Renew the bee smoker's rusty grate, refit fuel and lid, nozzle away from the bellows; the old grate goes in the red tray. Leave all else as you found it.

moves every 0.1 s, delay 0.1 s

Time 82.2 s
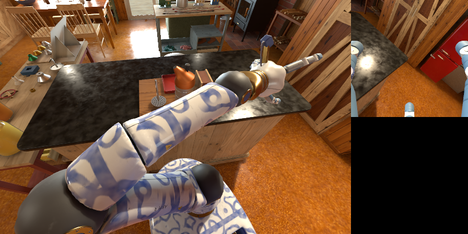C551 R578563343580525555556500417142t500418647i571541647m429541647e464553258

hold
R500500500t500506500i495497500m505497500
R500499500t500512500i490494500m510494500
Rt500511500i490494500m510494500
Rt500509499i491495499m509495499
Rt500506500i491495500m509495500
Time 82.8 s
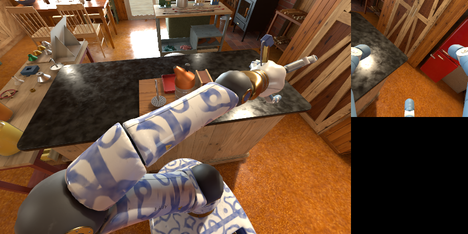C551 R578563343580525555557500418121t500431647i559534647m441534647e464553258

Rt500505500i490495500m510495500
Rt500506500i490494500m510494500
Rt500507500i490494500m510494500
R500497500t500508500i490494500m510494500
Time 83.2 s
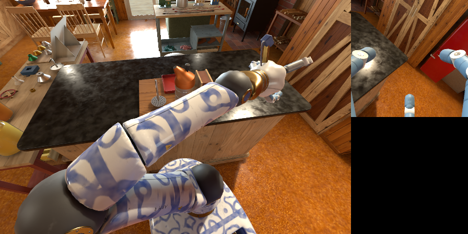C551 R578563343580525555557500418101t500438647i549528647m451528647e464553258

R500490500t500508500i490494500m510494500e500491500
R500482500t500508500i490494500m510494500e500482500
R500476500t500508500i490494500m510494500e500477500
R500474500t500508500i496497500m504497500e501477500
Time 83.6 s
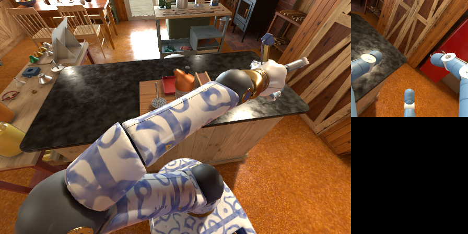C551 R578563343580525555557500418076t500448647i537521647m463521647e464555258

R500476500t500511500i495497500m505497500e501478500
R501479500t500512500e500479501
R500478500t500503500i494497499m506497499e500479501
R500479501t500510497i485492495m515492495e500479500
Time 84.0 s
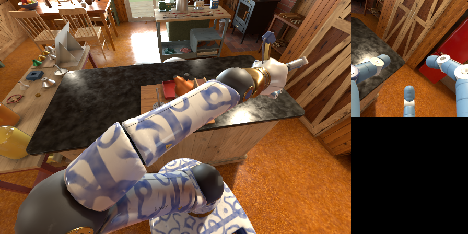C551 R578562343580525555557500418058t500461647i531518647m469518647e464553258

R500482500t500503500i500501500m500501500e500479500
R500488500i504502501m496502501e499482500
Rt500499501
hold
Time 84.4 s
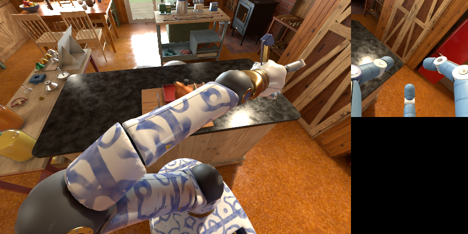C551 R578563343580525555557500418054t500464647i530517646m470517646e464553258

hold
hold
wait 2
R501504503497499501500
R501513508491497504500
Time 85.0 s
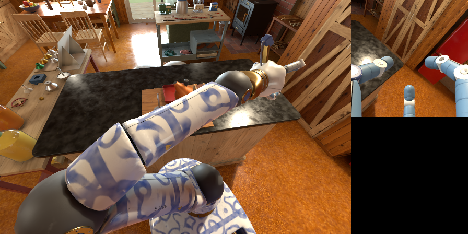C551 R578563343580525555557500418055t500464646i531517647m469518647e464553258

R500524515484494507500e517483508
R497535521478489510500e524477513
R490544527472483513500e534472515
R481550530469476516500e543469517
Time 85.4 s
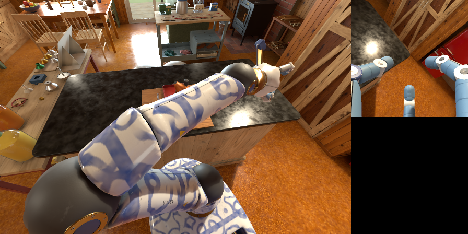C551 R577574349571545554565488425055t500464646i531518647m469518647e471547261

R469552532469468519500e551469521
R458548531472461522500e557472523
R448540528476454524500e561476525
R444529523483451525500e561482527
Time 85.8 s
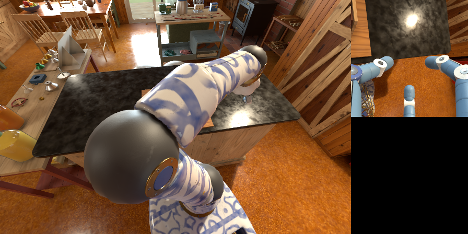C551 R563597362530582548594484469055t500464646i531517647m469517647e491534270

R443517519490451525500e559488527
R446505514497454525500e555494525
R455496509502460524500
R465491506505467521500
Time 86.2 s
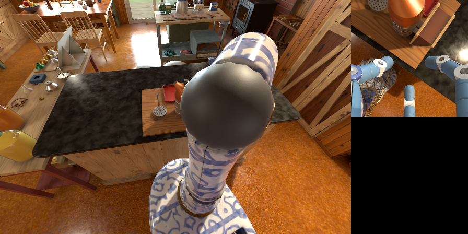C551 R537605370470589533591517538055t500464646i531517647m469517647e515529281

R476491503505476517500
R485493501504486511500
R494496500502494505500
R499499500
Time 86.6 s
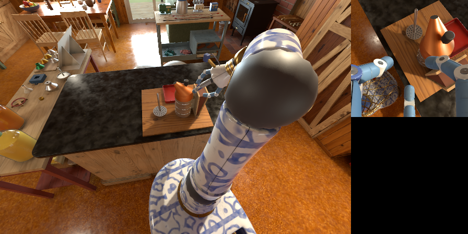C551 R524601371439576521565533569055t500464646i531517647m469517647e527529287

hold
hold
hold
B505498500
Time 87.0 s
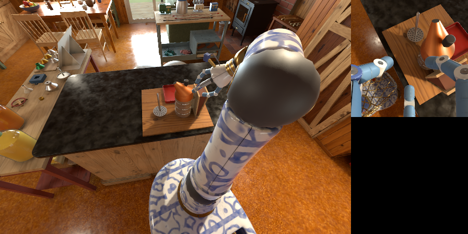C551 R524601371438576521564533570055t500464646i531517647m469517647e528529288

B514493499
B524487499
B532483499
B535482499
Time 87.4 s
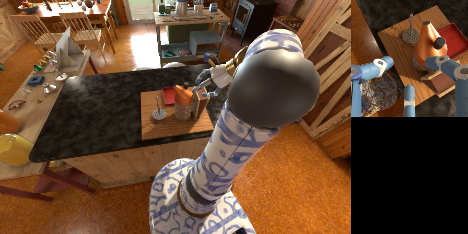C551 R524601371438576521564533570055t500464646i531517647m469517647e528529286

B534483499
B528486499
R500499499 B519491499
hold
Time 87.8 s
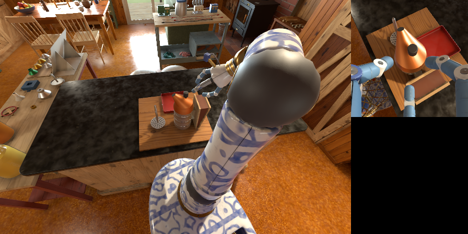C551 R524601371438576521564533570055t500464646i531517647m469517647e528529286

hold
hold
hold
hold
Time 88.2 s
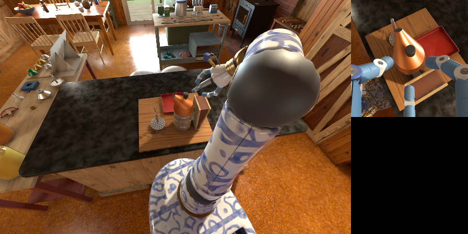C551 R524601371438576521564533570055t500464646i531517647m469517647e528529288

hold
R499501500i499500500m501500500
R493507503t500505500i496498500m504498500
R487514505
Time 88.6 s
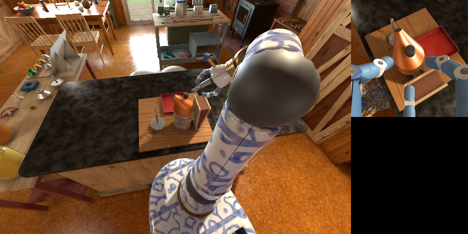C551 R524601371438576521564533570055t500464646i530517647m470517647e528529288

R483519506500501500500i496498500m504498500
R481521507t500505500i496498500m504498500
R482520506501501500500i496498500m504498500
R485518505t500504500i496498500m504498500
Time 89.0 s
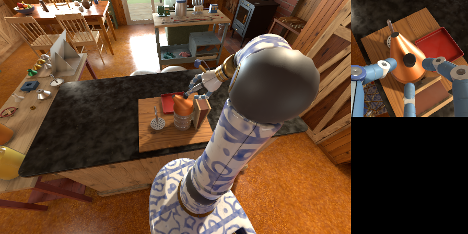C551 R516610374438576521564533569043t500471646i526515647m475515647e529530289

R488514504t500504500i496498500m504497500
R490512504t500504500i496497500m504497500
R495507502t500504500i496497500m504497500
Rt500504500i496497500m504498500
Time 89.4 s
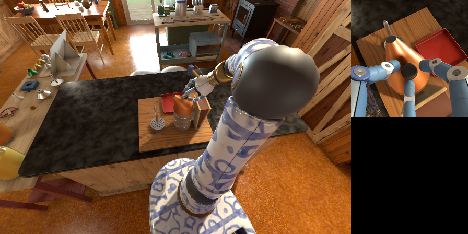C551 R511616376438575522565533569032t500476646i521512647m479512647e531530292

R500499500t500504500i496498500m504498500
Rt500504500i496498500m504498500
R500500500t500504500i496498500m502499500
Rt500505500i498499500m500500499
Rt500503498i495497497m506497497
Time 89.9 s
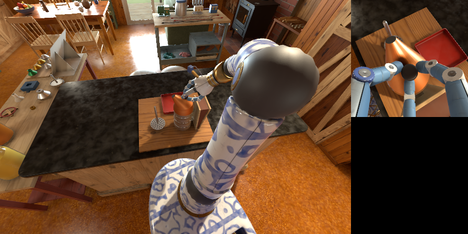C551 R511616376438576522565533569023t500481647i517510647m482510647e531530292

Rt500509496i487492493m514492493
Rt500510495i485491492m516490492
Rm514492493
R500498500t500510495
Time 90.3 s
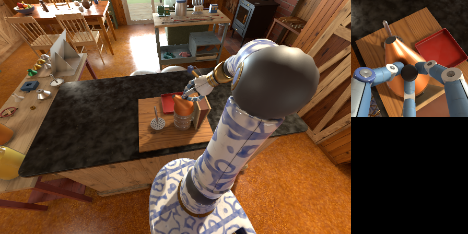C551 R511616376438575522565533569020t500482646i515509646m484509646e531530292

R500488500
R500477500
R498470500
R494467502500499500500
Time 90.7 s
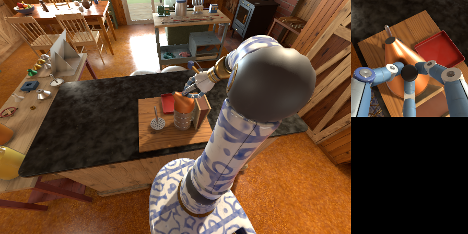C551 R511609376438576522565533569019t500482646i515509646m484509646e529530290

R484469507t500510495i486492492m514492493
R472474512500498501500t500512494i484490490m516491491
R462483517500497501500t500514493i482489489m518490490
R456492520500497500500m519489489
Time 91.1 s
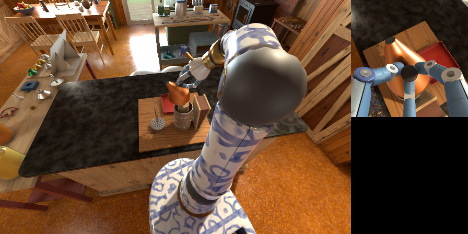C551 R500597380438576520563533571019t500482646i515509646m485509646e526529290

R453502521500497500500i482489489
R453509521501497501500
R455517520501496501500
R458523519501496501500e515512534
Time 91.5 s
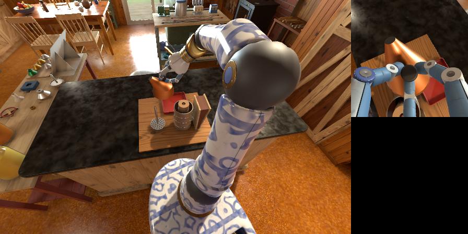C551 R480600389437576516559533574019t500483646i515508646m485509646e530532300

R461530517501496501500
R465535516501497501500
R470541513501497500500
R475545511501497500500
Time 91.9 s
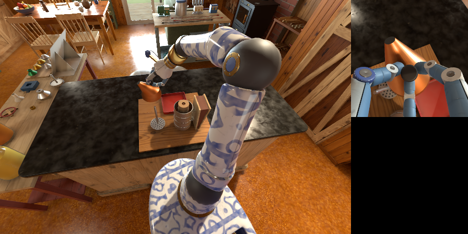C551 R466612395436575513555533577019t500482646i515508646m485509646e534537312

R480547509501497500500
R485549508500497500500
R489552505500497500500
R494551503501497500500
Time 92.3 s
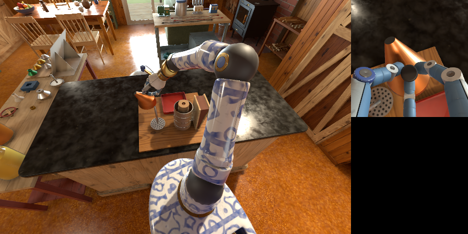C551 R457633398435575510551533579019t500482646i515508646m485509646e534546328

R497545501501498500500
R499537501
R500525500
R501514499
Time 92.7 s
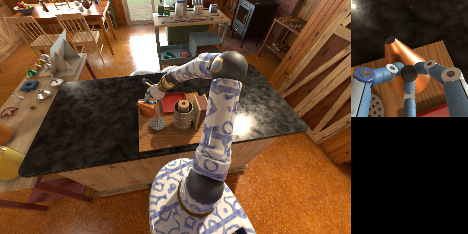C551 R456651399435575509549533581019t500482646i515508646m485509646e535556338

R501505499
hold
Rm517490490
hold
R500501500500499500500t500511495i486492492m513492493
R500500500t500504499i495497498m505497498
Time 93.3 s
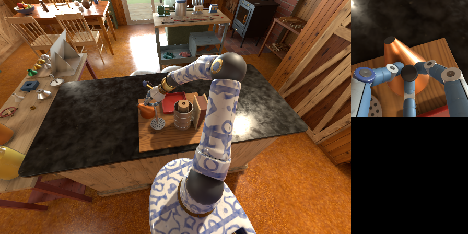C551 R456653399435575509549533581019t500483646i515508646m485508646e536558340

Rt500499500i501500500m499500500
Rt500499500i501501500m499501500
Rt500498500i501501500m498501500
R501499500t500498500i502501500m498501500
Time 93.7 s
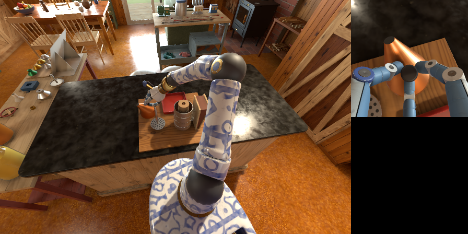C551 R456653399435575509548533581022t500480646i517509646m483509646e536558340

Rt500494500i506503500m495503500
R501498499t500489500i510506500m490506500
R502497499t500484500i514508500m486508500
R507492499t500482500i516510500m484510500
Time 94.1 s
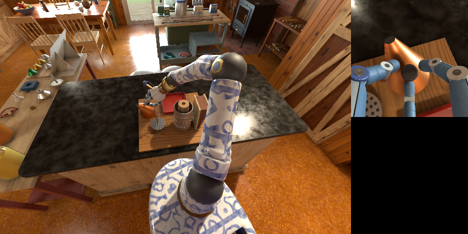C551 R456653399435575509548533581039t500472646i524513646m477513646e536558340

R513485498500501499500t500487500i513508500m487508500
R522474497499502495500e501479479
R530465495497503491500t500497500
R534461493496503487500
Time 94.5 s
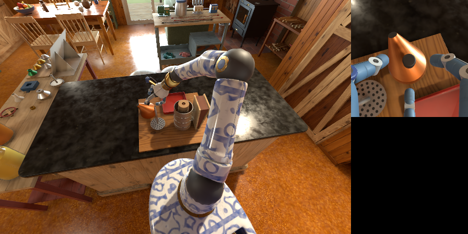C551 R466643398440580509553531579072t500456646i538522646m462522646e536549331

R535461492496504485500
R534464491496504483500
R535467490496505483500
R535470487495505482500
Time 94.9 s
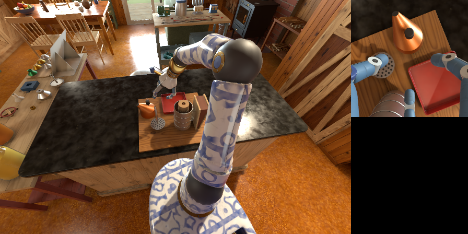C551 R479629394458590508562523575073t500456646i539522646m462522646e530540320

R536472485495505482500
R538477481496505482500
R540483477496504483500
R536495473496504485500
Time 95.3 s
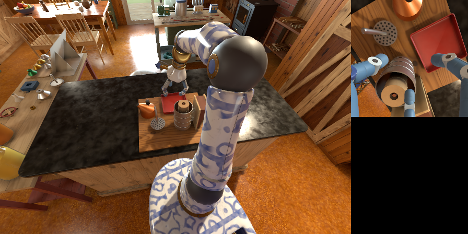C551 R496619387482598505571510569073t500456646i539522646m462522646e525534309

R531506473496504487500
R521512479497502491500
R513514485498501494500
R506509493
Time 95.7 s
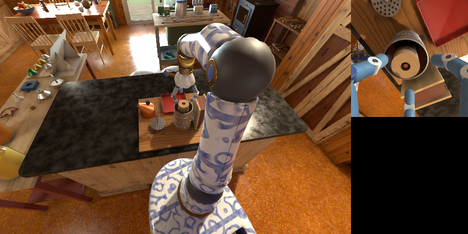C551 R508622377498600501575501566073t500456646i539522646m462522646e523532301

R502503498
R500501499499500499500
hold
hold
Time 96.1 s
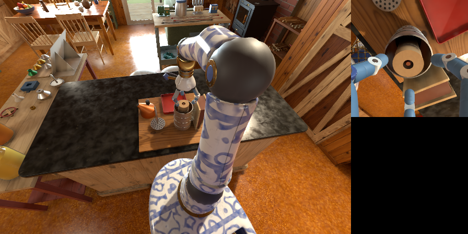C551 R509624376500600500575500566073t500456646i539522646m462522646e523532300

R499509500t500503500i498499500m502499500
R498518499t500505500i496498500m504498500
R498520499
R499516499t500505500i496498500m504498500
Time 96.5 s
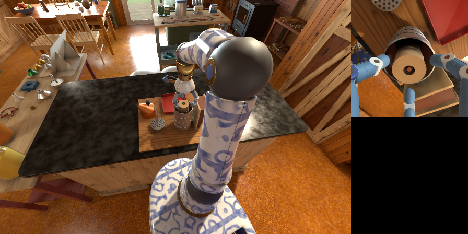C551 R508629375500600500575500566066t500460646i536521646m464521646e523532303

R500510500t500505500i496498500m504498500
Rt500505500i496498500m504498500
Rt500505500i496498500m504498500
Rt500505500i496498500m504498500
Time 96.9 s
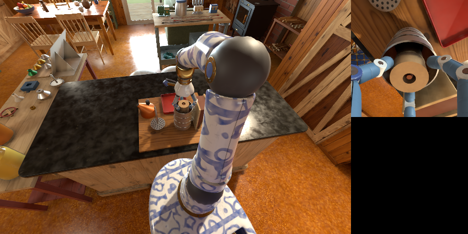C551 R508632375500600500575500566057t500465646i532519646m468519646e523533304

Rt500505500i496498500m503498500
Rt500499500i496498500m499500500
Ri500499500
Rt500504499i497498499m504497499
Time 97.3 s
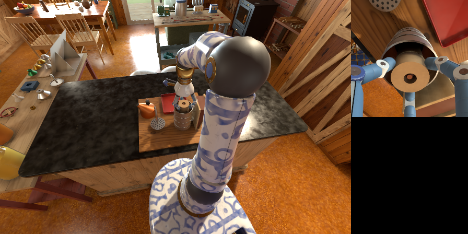C551 R508632375500600500575500566053t500467647i529517646m469519646e523533304

Rt500509498i493495498m509494498
Rt500511497i489494496m512493496
R500498500
R500488499m511493497
R500476499
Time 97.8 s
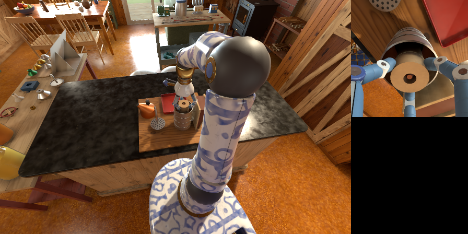C551 R508632375500600500575500566049t500469646i528516646m471518646e523533304

R500465500
R500458500
R500455500
R500454500500500500500
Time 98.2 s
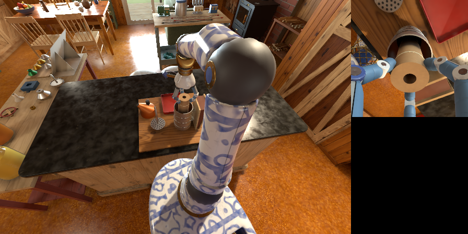C551 R508618375500600500575500566049t500469646i527516646m471518646e522531298

R500455500
R500455499
R499457497
R496459493
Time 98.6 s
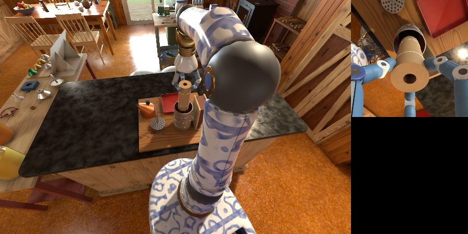C551 R508596375500600500575500566049t500469646i527516646m471518646e521530293

R490469485
R485480478
R481494471
R479509468
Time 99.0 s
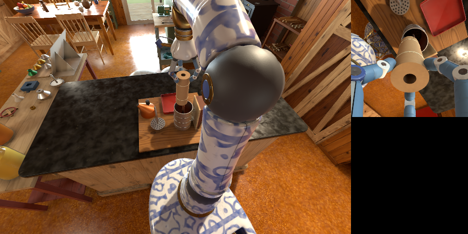C551 R504584369500600500575500566049t500469646i527516646m471518646e519529289

R480525470
R482537473e491500475
R486545478
R489548483
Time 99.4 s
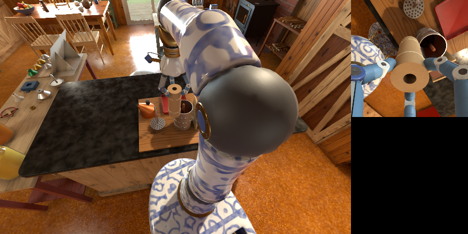C551 R496594356500600500575499566049t500469646i527516646m471518646e516529276

R491551488
R494551491
R496553493
R497552496
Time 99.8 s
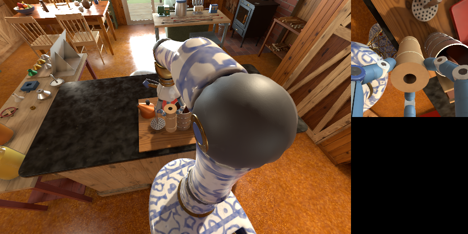C551 R492616350501600500575500566049t500469646i527516646m471518646e515529276

R499545498
R499537499
R500526500
R500514501
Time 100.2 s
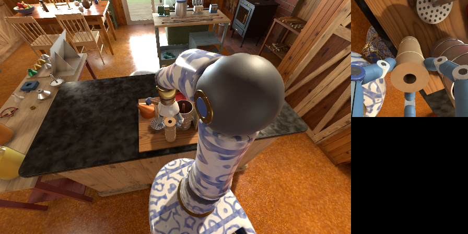C551 R491636348501600499575500566049t500469646i527516646m471518646e517529285

R500505500
hold
hold
hold
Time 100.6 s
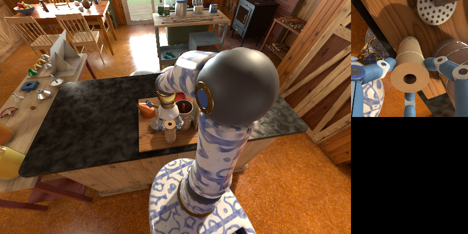C551 R491640349500600500575500566049t500469646i527516646m471518646e517529288

R501502500t500504499i495497499m506497499
Rt500499500i499500500m501500500
Ri501500500m499500500
R500500500t500498500i501501500m498500500
R500492500t500498500i502501500m498501500
R500485500t500498500i502501500m497501500
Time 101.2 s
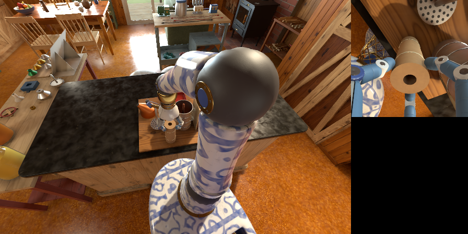C551 R491640349500600500575500566053t500467646i529517646m469519646e517529288

R500483500t500497500i503502500m497502500
R500485500t500496500m498501500
R500492500i502501500m499500500
hold
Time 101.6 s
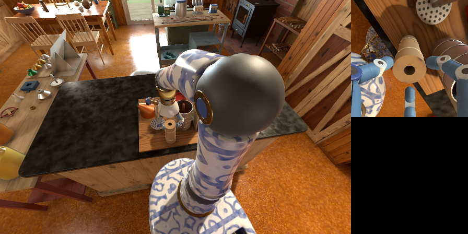C551 R491634349500600500575500566059t500463646i532519646m466520646e517529283

Ri501501500
hold
R501498501t500502500i498499500m502498500
R503493505t500508500i493496500m507496500
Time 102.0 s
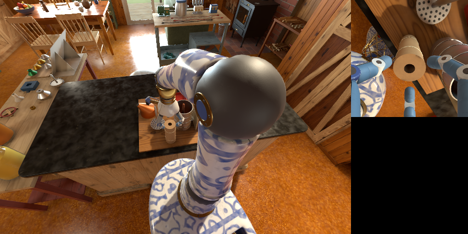C551 R491633349500600500575500566061t500461646i533519646m466520646e517529283

R507488510t500512500i491494500m510494500
R513486519t500512500i491494500m510494500
R519485528t500502500i498499500m503498500
R522487534t500505498i493496498m507496497
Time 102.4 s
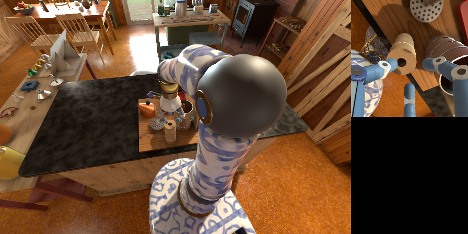C551 R494629353500600500575500566041t500473647i525514646m475515647e517529284

R523491535t500502500i497499500m503498500
R523494534t500502500i498499500m503499500
R521496531t500504499i496498499m505497499
R515499522t500499500i501500500m499500500
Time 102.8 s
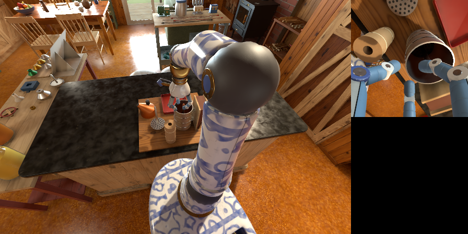C551 R504625368500600499575500566032t500476646i521512646m479512646e521530295

R509502514t500502499i497498499m503498499
R504503507t500499501i501500501m498501501
R501501502t500501500i499499500m502499500
Rt500504499i495497498m506497498
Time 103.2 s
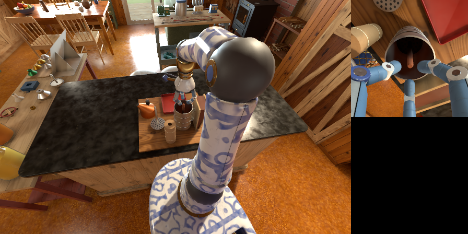C551 R508625375500600500575500566029t500477646i520511645m481511646e523532301

Rt500499501i501501501m498501501
hold
hold
R500509500t500504500i497498501m503498501
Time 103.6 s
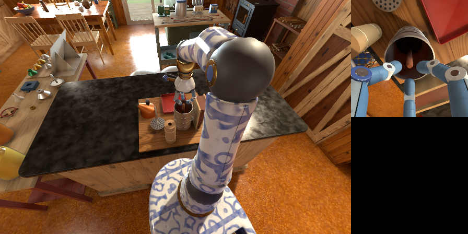C551 R508625375500600500575500566028t500477646i519511646m481511646e523532300

R500519501t500505500m504498500
R500521501t500505500m505498500
R500517500t500505500i495497500m505497500
R500509499t500505500i495497500
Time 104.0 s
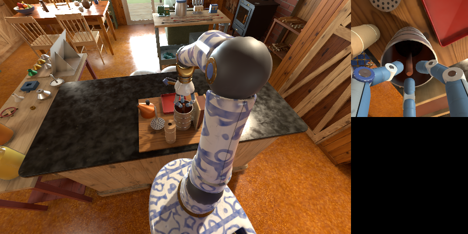C551 R508631375500600500575500566022t500481647i517510647m483510647e523532303

Rt500505500i495497500m505497500e504501501
R501500500t500505500i495497500m505497500
Rt500505500i495497500m505497500
Rt500501500i497498500m503498500
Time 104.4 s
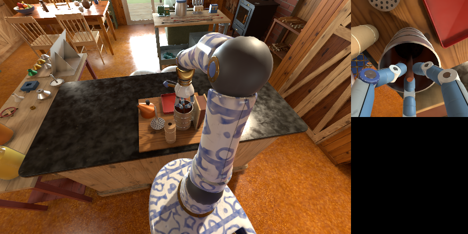C551 R508634375500600500575500566011t500487647i512507647m488507647e525533304

Rt500506497i492495495m508495495
R500500500t500512493i484491489m516491489
Rt500516490i479488485m521488485
Ri480489486m520489486
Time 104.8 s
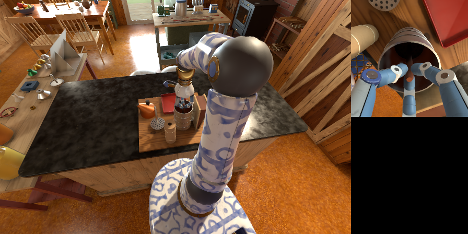C551 R508634375500600500575500566007t500489646i510505647m490505647e525533304

hold
R500498500t500514492
R500488500
R500477500
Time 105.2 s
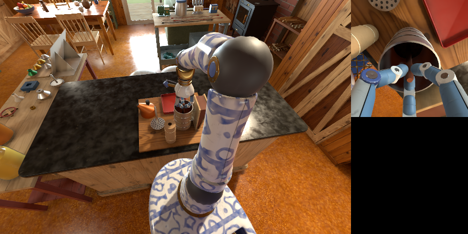C551 R508633375500600500575500566006t500489646i510505646m490505646e525533304

R500466499
R500458500
R500456500
R500456500
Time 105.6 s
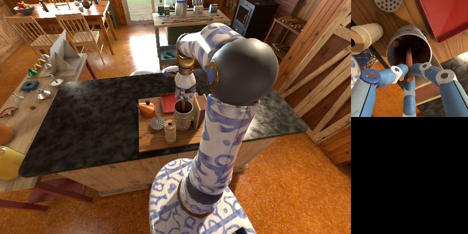C551 R508617375500600500575500566006t500489646i510505646m490505646e523531299

R500456500
R500457500
R499463502
R498469506
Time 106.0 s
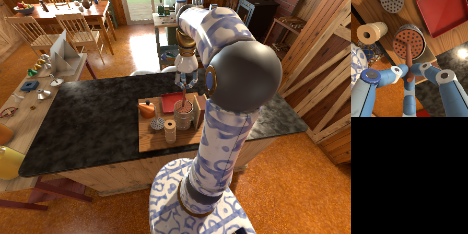C551 R508597376500600500575500566006t500489646i510505646m490505646e522530295

R493476519
R489481533
R485490544
R483500549
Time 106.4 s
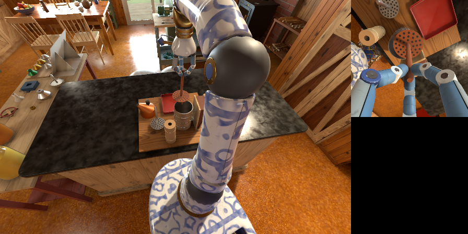C551 R505588385500600500575500566006t500489646i510505646m490505646e523532303

R483511549
R484521546
R486531540e495528540
R488538534
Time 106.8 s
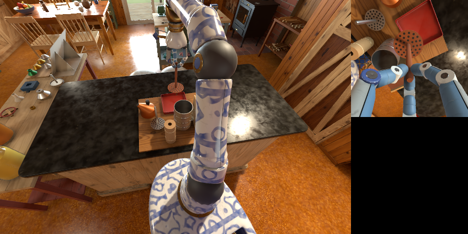C551 R498594405500600499575501566006t500489646i510505646m490505646e521544326

R491544527
R493549520
R496552513
R498551508
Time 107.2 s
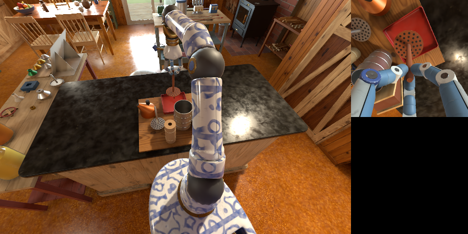C551 R494614416500600499575501566006t500489646i510505646m490505646e519553338

R499545504
R499538501
R500525500
R500514499
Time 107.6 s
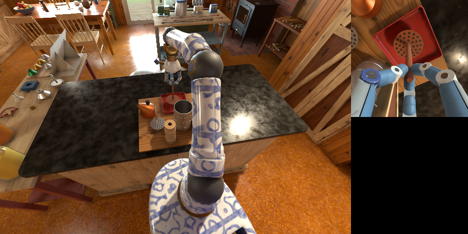C551 R494632417500600499575500566006t500489646i510505646m490505646e520556341

R500505499
R500501500
hold
hold
Rt500511494i485492490m515491490
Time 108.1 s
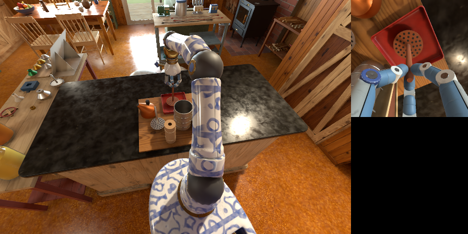C551 R494635417500600500575500566006t500489646i510505646m490505646e520557341

R500501500t500504498i495497497m505497497
Rt500499500i501500500m499500500
R501498500t500499500i501501500m499501500
R501490500t500498500i501501500m499501500e503499499
R500481499t500498500i501501500m499501500e503497497
R497477493t500494500i505503500m495503500
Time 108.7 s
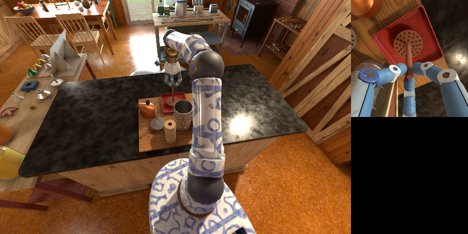C551 R494632417500600500575500566011t500486646i512506647m488507647e520557341

R493478486t500490500i509505500m491505500
R487481474t500492500i508505500
R482485463
R479489456
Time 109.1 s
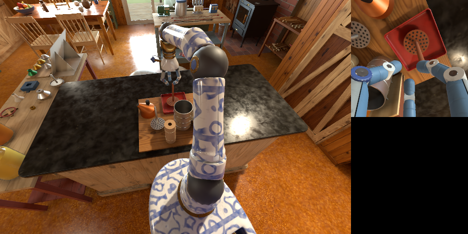C551 R490623409500600500575500566029t500477646i519511647m481511647e520551335

R477494455
R477498454
R477501454
R478504456
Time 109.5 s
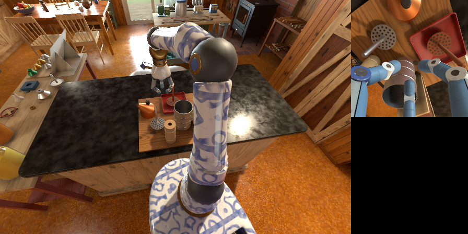C551 R480621389500600501575499566031t500477646i521512647m479512647e518540320

R480507460
R485510469
R490510480
R495507492
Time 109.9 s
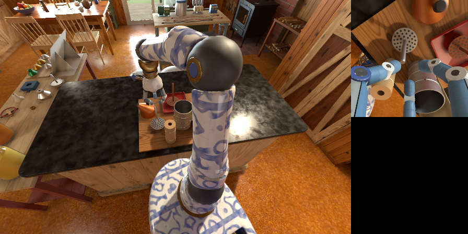C551 R473624374500600500575499566031t500477646i521512647m479512647e516535310

R499502498
hold
hold
R499510500500500501500t500502501i497498500m503499500
R498520499t500504501i495497500m505497500
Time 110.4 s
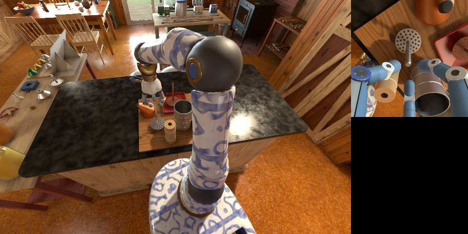C551 R472626372500600500575500566031t500477646i521512647m479512647e515535309

R499522499499500501500t500505500e502504510
R500518499t500506500i495497500m505497500e503504509
R501510500t500506500i495497500m505497500
R500503500t500505500i495497500m505497500
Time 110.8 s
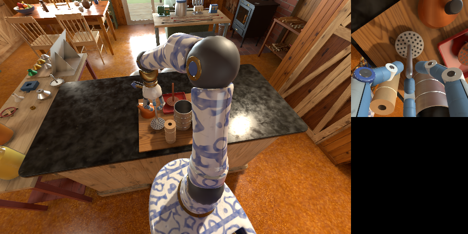C551 R471634372499600499575502566021t500482647i516509647m484509647e516536313

Rt500506500i495497500m505497500
Rt500506500i495497500m505497500
Rt500503500i495497500
Rt500504498i494497497m506497497
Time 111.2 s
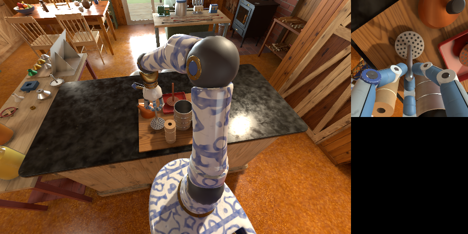C551 R471635372499600499575502566009t500488647i511506648m489506648e516536313

Rt500510494i487492491m514492491
Rt500516490i480489485m521488485
Rt500516490i480488485m521488485
Ri480489486
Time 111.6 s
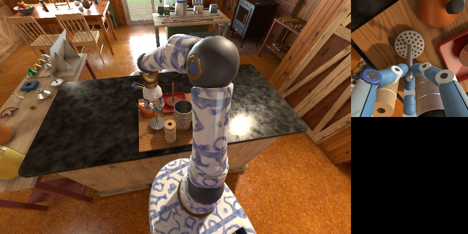C551 R471635372499600499575502566006t500489646i509505647m490506647e516536313

R500498500
R500489500
R500479500
R501467499
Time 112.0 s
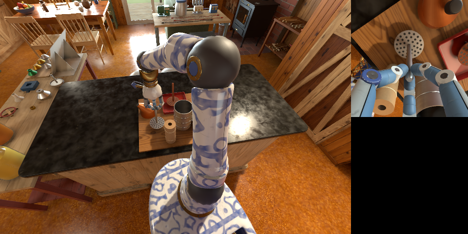C551 R471632372499600499575502566006t500489646i509505646m490506647e516536312

R502458498
R504453498
R506451497
R510452496
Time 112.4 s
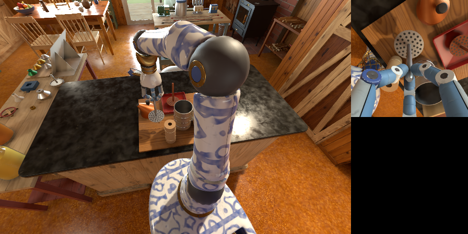C551 R472613371499600499575501566006t500489646i509505646m490506647e516533305

R513454495
R519457493
R524464492
R530474491
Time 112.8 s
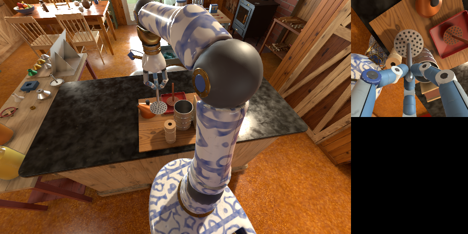C551 R479594369498600500575501566006t500489646i509505646m490506647e517531297

R534486490
R537499492
R538507494
R531510499
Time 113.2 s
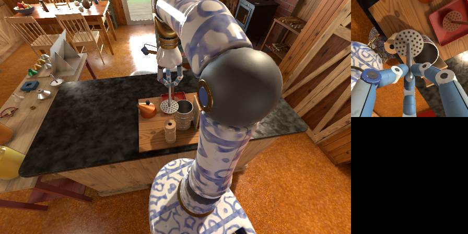C551 R494590365498600500575502566006t500489646i509505646m490506647e518529288

R520508504
R510505504
hold
hold
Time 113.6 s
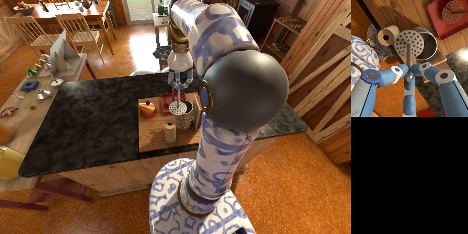C551 R502593366498600499575502566006t500489646i509505646m490506647e519529286

hold
R505500509500500499500
R510500516500500498500
R514502521500500498500
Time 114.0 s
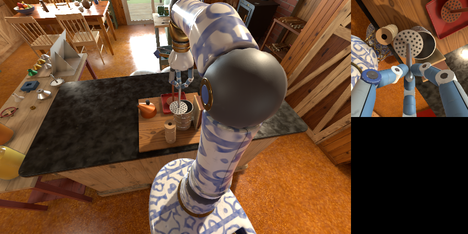C551 R503593368500600499575501566006t500489646i509505646m490506647e519529288

R513506520500500498500
R509511514
R505514507501500499500
R502514502
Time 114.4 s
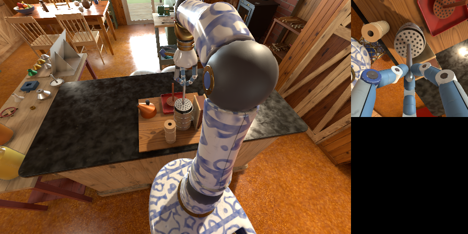C551 R508597375502600499575499566006t500489646i509505646m490506647e521530295

R500513500t500515492i480490486m520487485
R500514500
R500512500
R500506500
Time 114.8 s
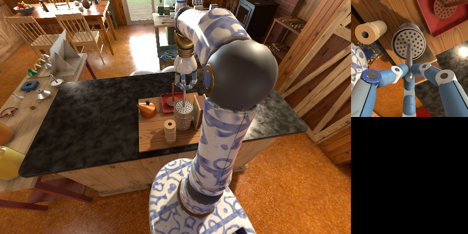C551 R508603376502600499575499566006t500489646i509505646m490505647e521530296

hold
R500500500
hold
R500501500
R500509500
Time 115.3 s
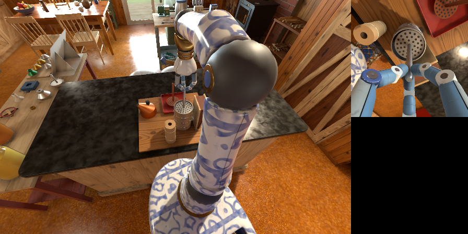C551 R508604376502600500575499566006t500489646i509505646m490505647e521530296

R500519500
R500529500
R500535499
R500538499
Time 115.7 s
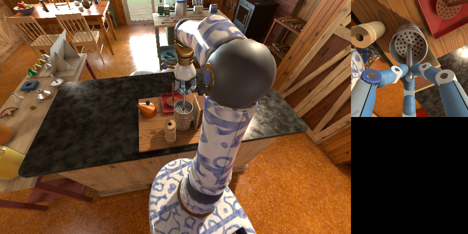C551 R508612376502600499575499566006t500489646i509505646m490505647e521531297

R500538500500500500500e506504513
R500534500
R501529500
R500519499
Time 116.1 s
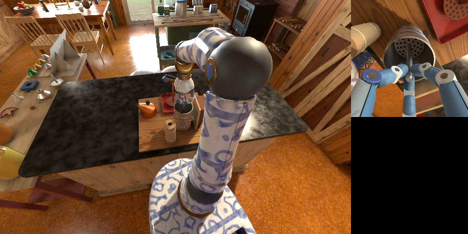C551 R508628375502600499575499566006t500489646i509505646m490505647e523532303

R500510499
R500504500
hold
hold
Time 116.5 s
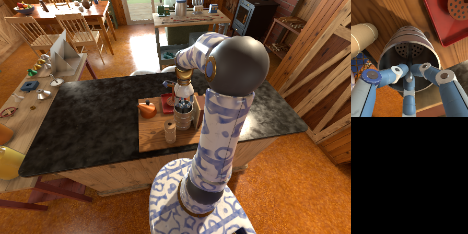C551 R508634375502600499575499566006t500489646i509505646m490505647e523533305

R500502500t500508496i490495494m511494493
R500503499t500499500i499500500m501500500
R500502499i501500500m499500500
R499500500t500498500i501500500m499500500
R499491500t500498500i501501500m499500500
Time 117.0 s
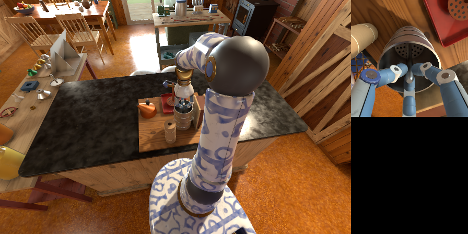C551 R508634375502600499575499566010t500488646i510506647m488506647e523533305

R499482499t500497500i502501500m498501500
R498478496t500492500i508504499m493504499
R495480492t500487500i512507500m489507499
R489487483500500501500t500483500i515509500m486509500
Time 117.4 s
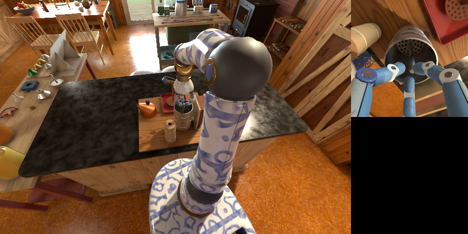C551 R507627374502600500575498566020t500482646i515508646m484509647e523532302

R483493474t500482500i516509500m485510500
R478500467500500501500t500482500i517509500m484509500
R476507463499500502500i512507500m488507500
R478512464
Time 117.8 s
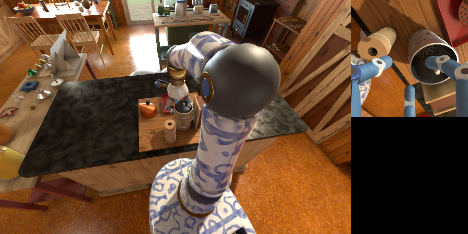C551 R499625362501600500575499566063t500460647i533519646m466519647e519530292

R480514467i503502500
R485514476500500501500
R490511485
R495506493
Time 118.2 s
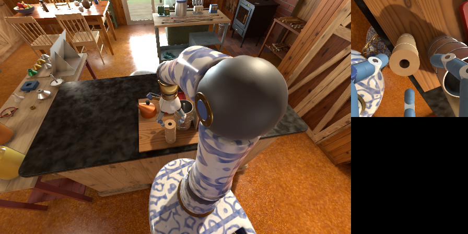C551 R492631350500600500575500566072t500456646i538522646m462522647e517529283

hold
hold
hold
R501508500t500505500i496498500m504497500
R500516500
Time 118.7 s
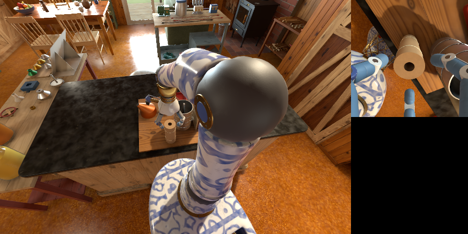C551 R491632349499600500575501566072t500456646i538522646m462522647e517529282

R500518500t500505500i496498500m504498500
R500515500t500505500i496497500m505498500
R500508500t500505500i496497500m505498500
Rt500505500i496497500m505497500
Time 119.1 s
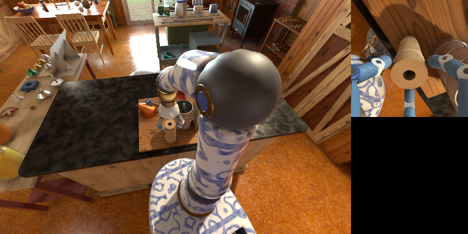C551 R491639349499600499575501566062t500462647i534520647m466520647e517529287

R500500500t500505500i496498500m505497500
Rt500505500i496498500m505497500
Rt500499500i496498500m500499500
Rt500501500i499500500m501499500
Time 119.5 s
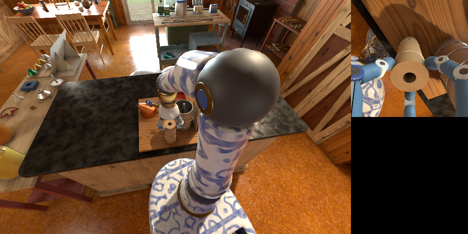C551 R491639349499600499575501566052t500467647i529517647m470518647e517529287

Rt500505499i496498499m506496498
Rt500509497i492496497m511494496
R500499500t500511497i489493496m513492495
R501490499
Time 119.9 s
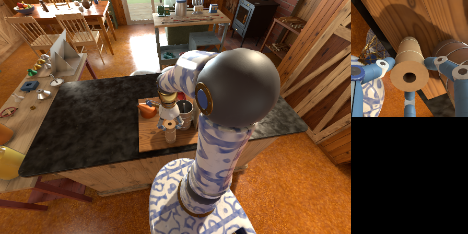C551 R491639349499600499575501566049t500468646i528516646m471517647e517529287

R501479498
R503467497t500509497
R505459497499500500500
R506454498
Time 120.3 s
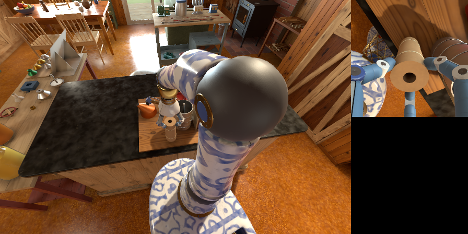C551 R492631348499600500575501566049t500468646i528516646m472517646e517529281

R507452500
R508452502
R510453506
R512456512
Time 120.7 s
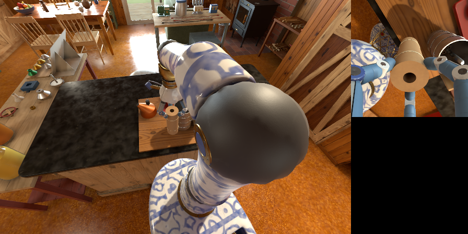C551 R495608348499600499575501566049t500468646i528516646m472517646e516529271

R514460519
R515471525
R515482529
R512491526
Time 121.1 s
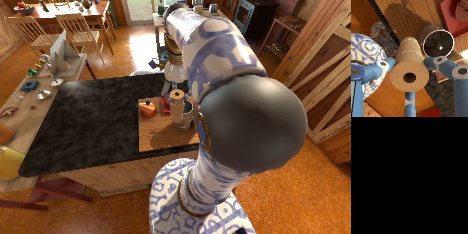C551 R500594355499600499575501566049t500468646i528516646m472517646e517529276

R509498520
R505500511
Ri489495496m511491496
R500500500
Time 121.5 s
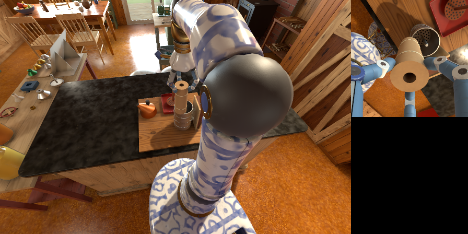C551 R504592364499600498575502566049t500468646i528516646m472517646e519529284

hold
R500500502
R504499510
R507500519
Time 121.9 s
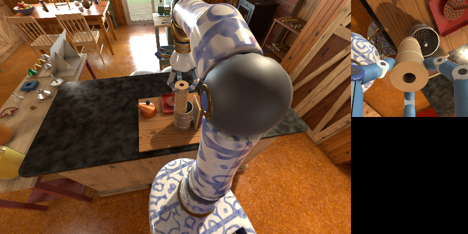C551 R504592364499600499575501566049t500468646i527516646m471516646e519529284

R509501525
R509502525501500500500
R507505517i491494497m511493496
R503507508
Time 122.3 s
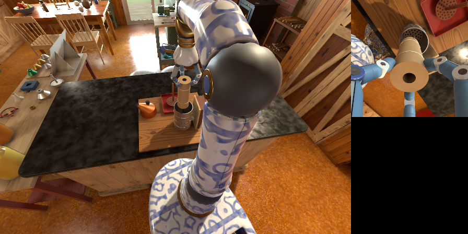C551 R507592374499600499575501566049t500468646i527516646m471516646e521530293

R501508503
R500509501
R500506500
hold
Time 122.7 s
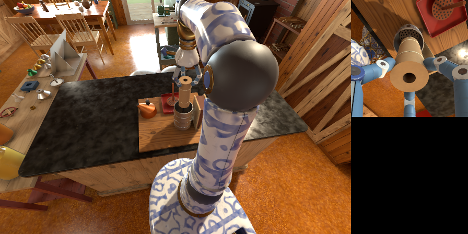C551 R508596376499600499575501566049t500468646i527516646m471517646e521530295

hold
R500511500
R500524500
R500535500
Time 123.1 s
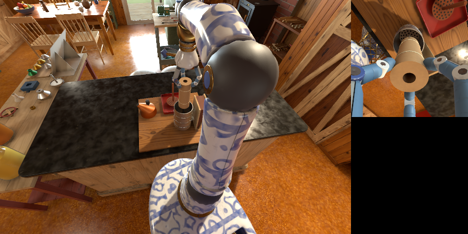C551 R508598376499600500575501566049t500468646i527516646m471517646e521530295

R500541500
R500544499
R500544499e506502512
R500540500e507503513
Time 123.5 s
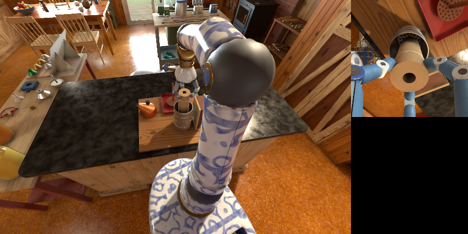C551 R508616376499600499575501566049t500468646i527516646m471517646e521531298

R501535500
R500524499
R500514499
R500506500
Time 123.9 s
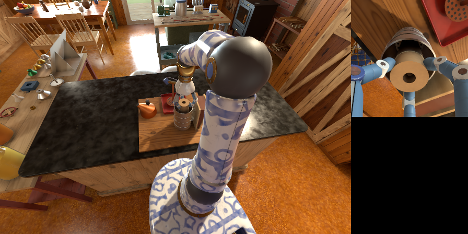C551 R508631375499600499575501566049t500468646i527516646m471517646e524532303

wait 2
R500501500t500505499i495497499m506496499
R500502500t500499500i500499500m501500500
R500501500i501500500m499500500
R500499500t500498500i501501500m499501500
R500490500t500498500i502501500m498501500
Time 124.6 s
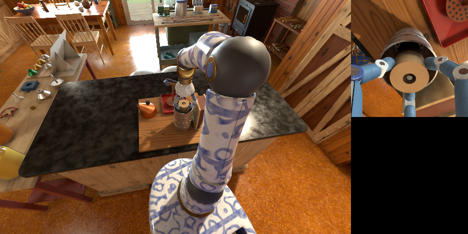C551 R508632376499600500575501566052t500466646i529516646m470518647e524533304

R499480500500500501500t500497500i502501500m498501500
R496475505500499503500t500497500i503502500m497501500
R490476512501498506500t500497500
R480480521502497510500i502502500
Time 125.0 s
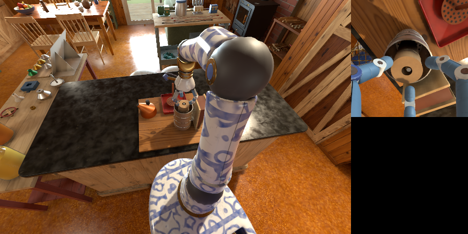C551 R507624377496600500575503566058t500463646i531518646m468519647e523532302

R471487526503496513500i502501500
R466498527504496516500
R465507525505496517500
R466514521505495518500
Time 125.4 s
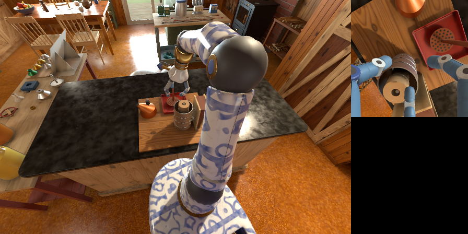C551 R494620388476597504569514571061t500462646i533519646m467519647e525534308

R467520516505495518500
R467525514505495518500
R467529512505496517500
R468532509504496516500e519520528
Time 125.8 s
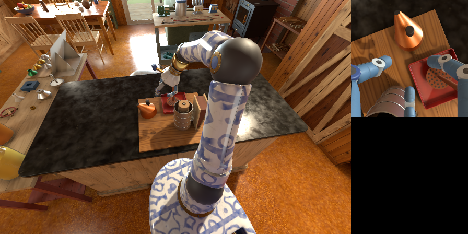C551 R478629395452587507559526577061t500462646i534519646m467519647e529539318

R469533507504496515500
R476529505503497511500
R483521503502499507500
R491511501
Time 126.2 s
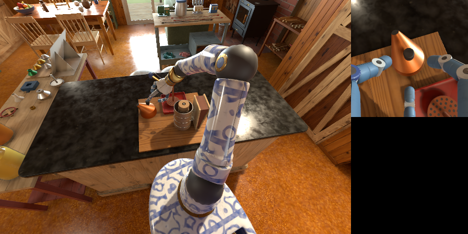C551 R466641398437577508550533581061t500462646i534519646m467519647e535548329

R497504500501500501500
hold
hold
R495508500500499500500t500502500i498499500m502499500
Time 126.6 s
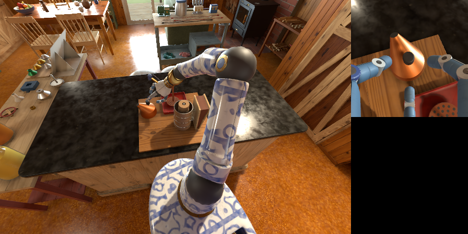C551 R465643398435576509549533581061t500462646i534519646m467519647e536550332

R489516501500498501500t500505500i496498500m504497500
R486518502500498500500
R487516502500498500500t500505500i496498500m504497500
R488514501t500505500i496498500m504498500
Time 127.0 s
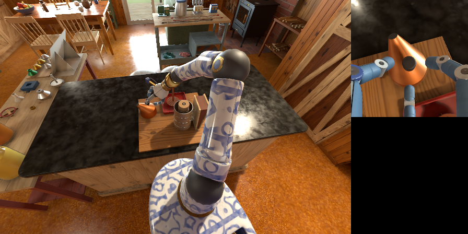C551 R460649398435575507547533582053t500466646i530517646m470517647e535553336

R490512501t500505500m504498500
R494507500t500505500i496498500m504498500
Rt500505500i497498500m504498500
Rt500505500i497498500m504498500
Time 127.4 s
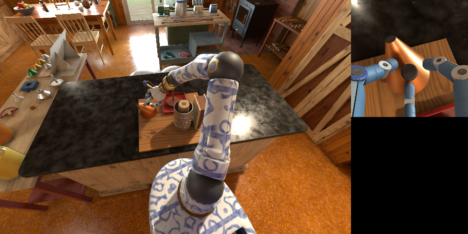C551 R456653399435575506546533582042t500472646i526515646m474515647e533557340

R500499500t500505500i497498500m504498500
Rt500505500i497498500m504498500
Rt500505500i497498500m504498500
Rt500504500i497498500m504498500
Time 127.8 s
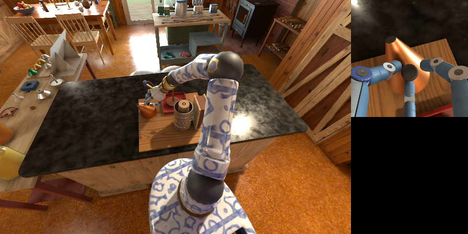C551 R456653399435575507546533582032t500479646i523513646m479512647e533557340

Rt500504500i497498500m504497500
Rt500505500i497498500m504497500
Rt500501500i496498500m504497500
Rt500499500m500500499
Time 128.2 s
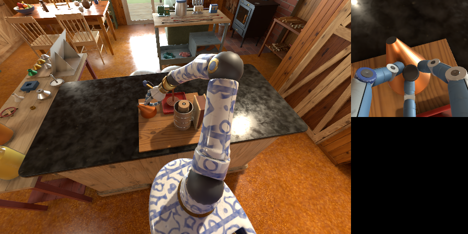C551 R456653399435575507546533582024t500483647i519511646m483510647e533557340

Rt500501499i499500500m502499499
Rt500508497i493496497m509495496
Rt500514494i486492492m517491491
R500498500t500517492i481489489m521488488
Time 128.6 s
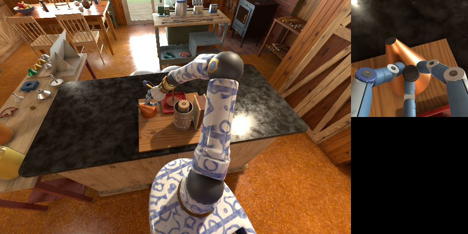C551 R456653399435575507546533582020t500484646i518510646m484509646e533557340

R500489500t500515492
R500479500500501500500t500509496i488493494m514491493
R501466499500502500500
R502456498500503500500t500510495i486492493m515490491
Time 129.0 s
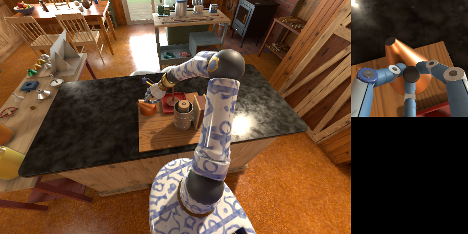C551 R456647399435575507547533582019t500486646i517510646m485510646e533554337

R504450498500503500500t500512494i484491492m517489490
R505448497500504500500t500514493i483490491m519488489
R507448496500505500500i482490490m520488488
R510448495500505501500
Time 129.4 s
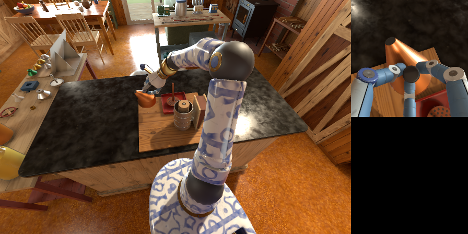C551 R458625398436576511552532579018t500486646i517510645m485509646e530544326

R515450493500505501500
R520454490500505500500
R526461487499505500500
R532470485499504500500
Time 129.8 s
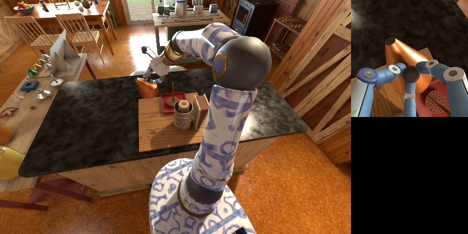C551 R466605395437576517558532575018t500486646i517510645m485509646e528535311

R538484482499504500500
R542497480500504501500
R542510480500503501500
R540517482499503500500
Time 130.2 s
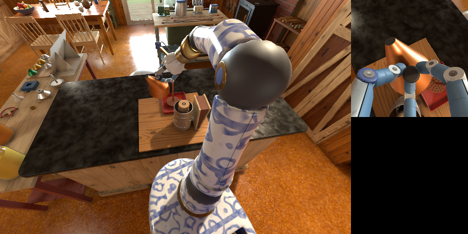C551 R482599387437575521562533571018t500486646i517510645m485509646e526531296

R532517486
R522513490499501499500i481491490m519487487
R511507495
hold
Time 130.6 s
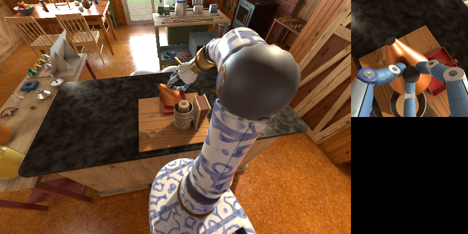C551 R494605382438575522565533569018t500486646i517510645m485509646e525530291

R500500500500500500500
R500500500
hold
R502500499
R510500496498501498500
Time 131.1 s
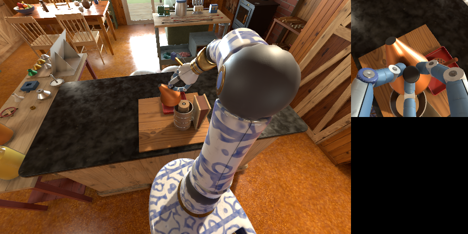C551 R494606381438575522564533569018t500486646i516510645m485509646e525530291

R520500492497502497500
R526499490498502497500
R527501489498502498500
R524505491498501499500t500514492
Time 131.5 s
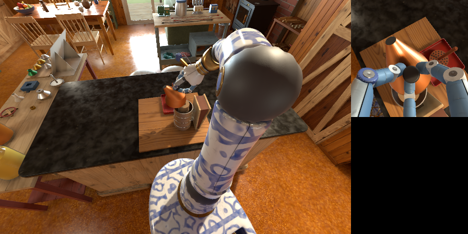C551 R502606379441578521567532567018t500486646i516510645m485509646e525529289

R519509493i482492491m520488487
R512513496
R504514498
R501513499
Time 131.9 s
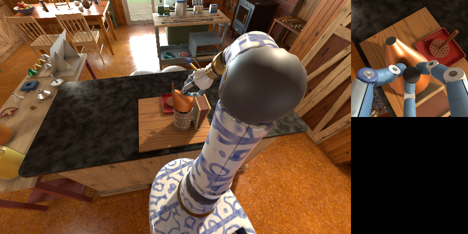C551 R510610376442579521568533566018t500486645i516511645m485509646e526529289

R500511500
R500506500
hold
hold
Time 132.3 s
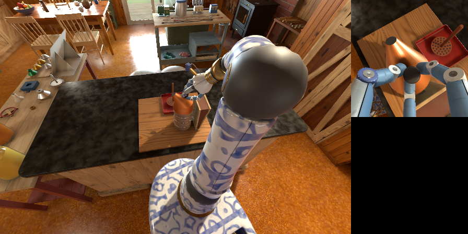C551 R510614375442579520568533566018t500486645i516511645m485509646e527530291

hold
R500500500
R500501500
R500502500
R500504500
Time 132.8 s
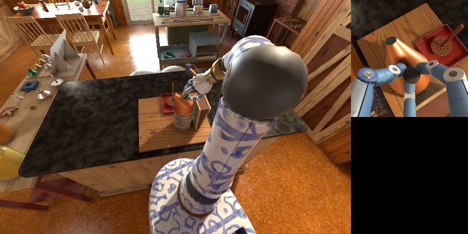C551 R510615375442579520568533566018t500486645i516511645m485509646e527530291

R500504500
R500504500
R500504500t500513494i483490491m521488487
R500505500
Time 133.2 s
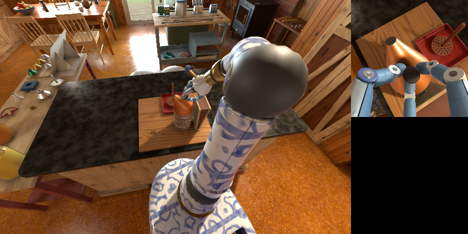C551 R510617375442579521568533566018t500486645i516510645m485509646e528530292

R500506500
R500505500t500515492i481493490m518489489
R500499500
hold
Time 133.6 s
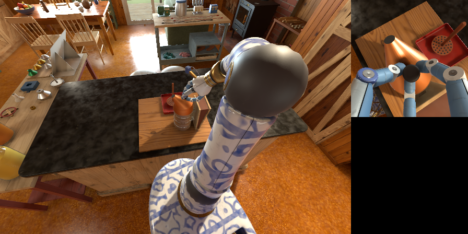C551 R510617376442579521568533566017t500485646i518509646m487508645e528530293

hold
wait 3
Rt500508496i490496495m509494495
Rt500499500i499500500m501500500
Ri501500500m499500500
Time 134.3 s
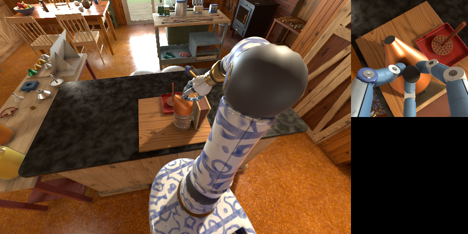C551 R510617375442579520568533566018t500485646i518510646m487508645e528530292

Rt500498500i501501500m499501500
R501499499t500498500i502501500m498501500
Rt500498500i502501500m498501500
R501498500t500490500i507504500m491505500
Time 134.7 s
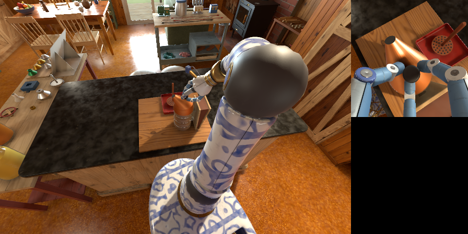C551 R511617375442579521568533566024t500482646i520511646m484510646e528530292

R502497500t500485500i512507500m487507500
R504494499t500482500i514509500m485508500
R507491497i509506500m489506500
R509487496i503502500m494503500
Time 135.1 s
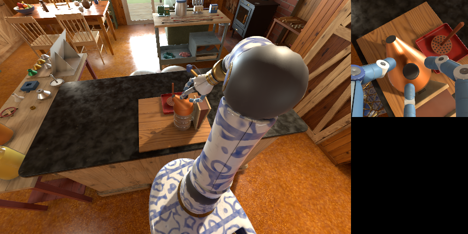C551 R512615375442579521568533566054t500466646i532518646m471517646e528530291

R511483496
R515475494
R519469493
R521465492m500500501
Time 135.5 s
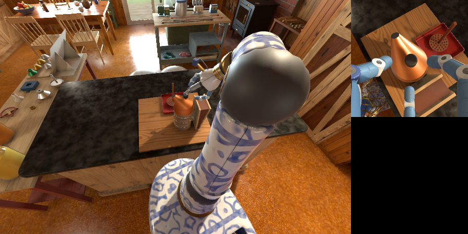C551 R518606373442579521568533566060t500462646i533519646m468519646e526529288

R520467493
R516474494
R510482496
R505490498
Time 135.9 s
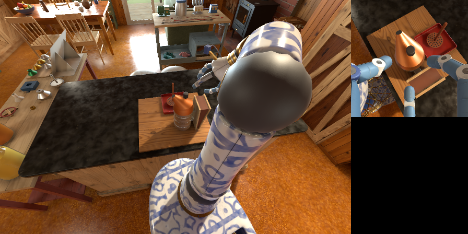C551 R525593370442579521568533566060t500462646i533519646m467519647e524529285

hold
hold
hold
hold
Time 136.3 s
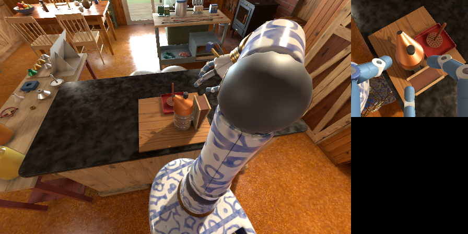C551 R526592370442579521568533566060t500462646i533519646m467519647e524529285

hold
hold
hold
hold
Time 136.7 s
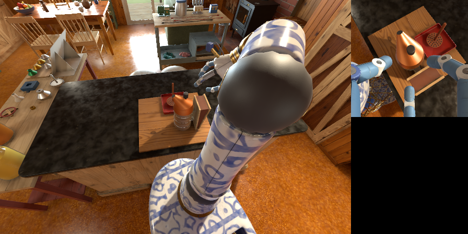C551 R526592370442579521568533566060t500462646i533519646m467519647e524529285

hold
hold
hold
hold
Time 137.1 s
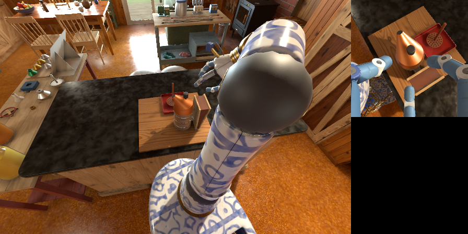C551 R526592370442579521568533566060t500462646i533519646m467519647e524529285

done
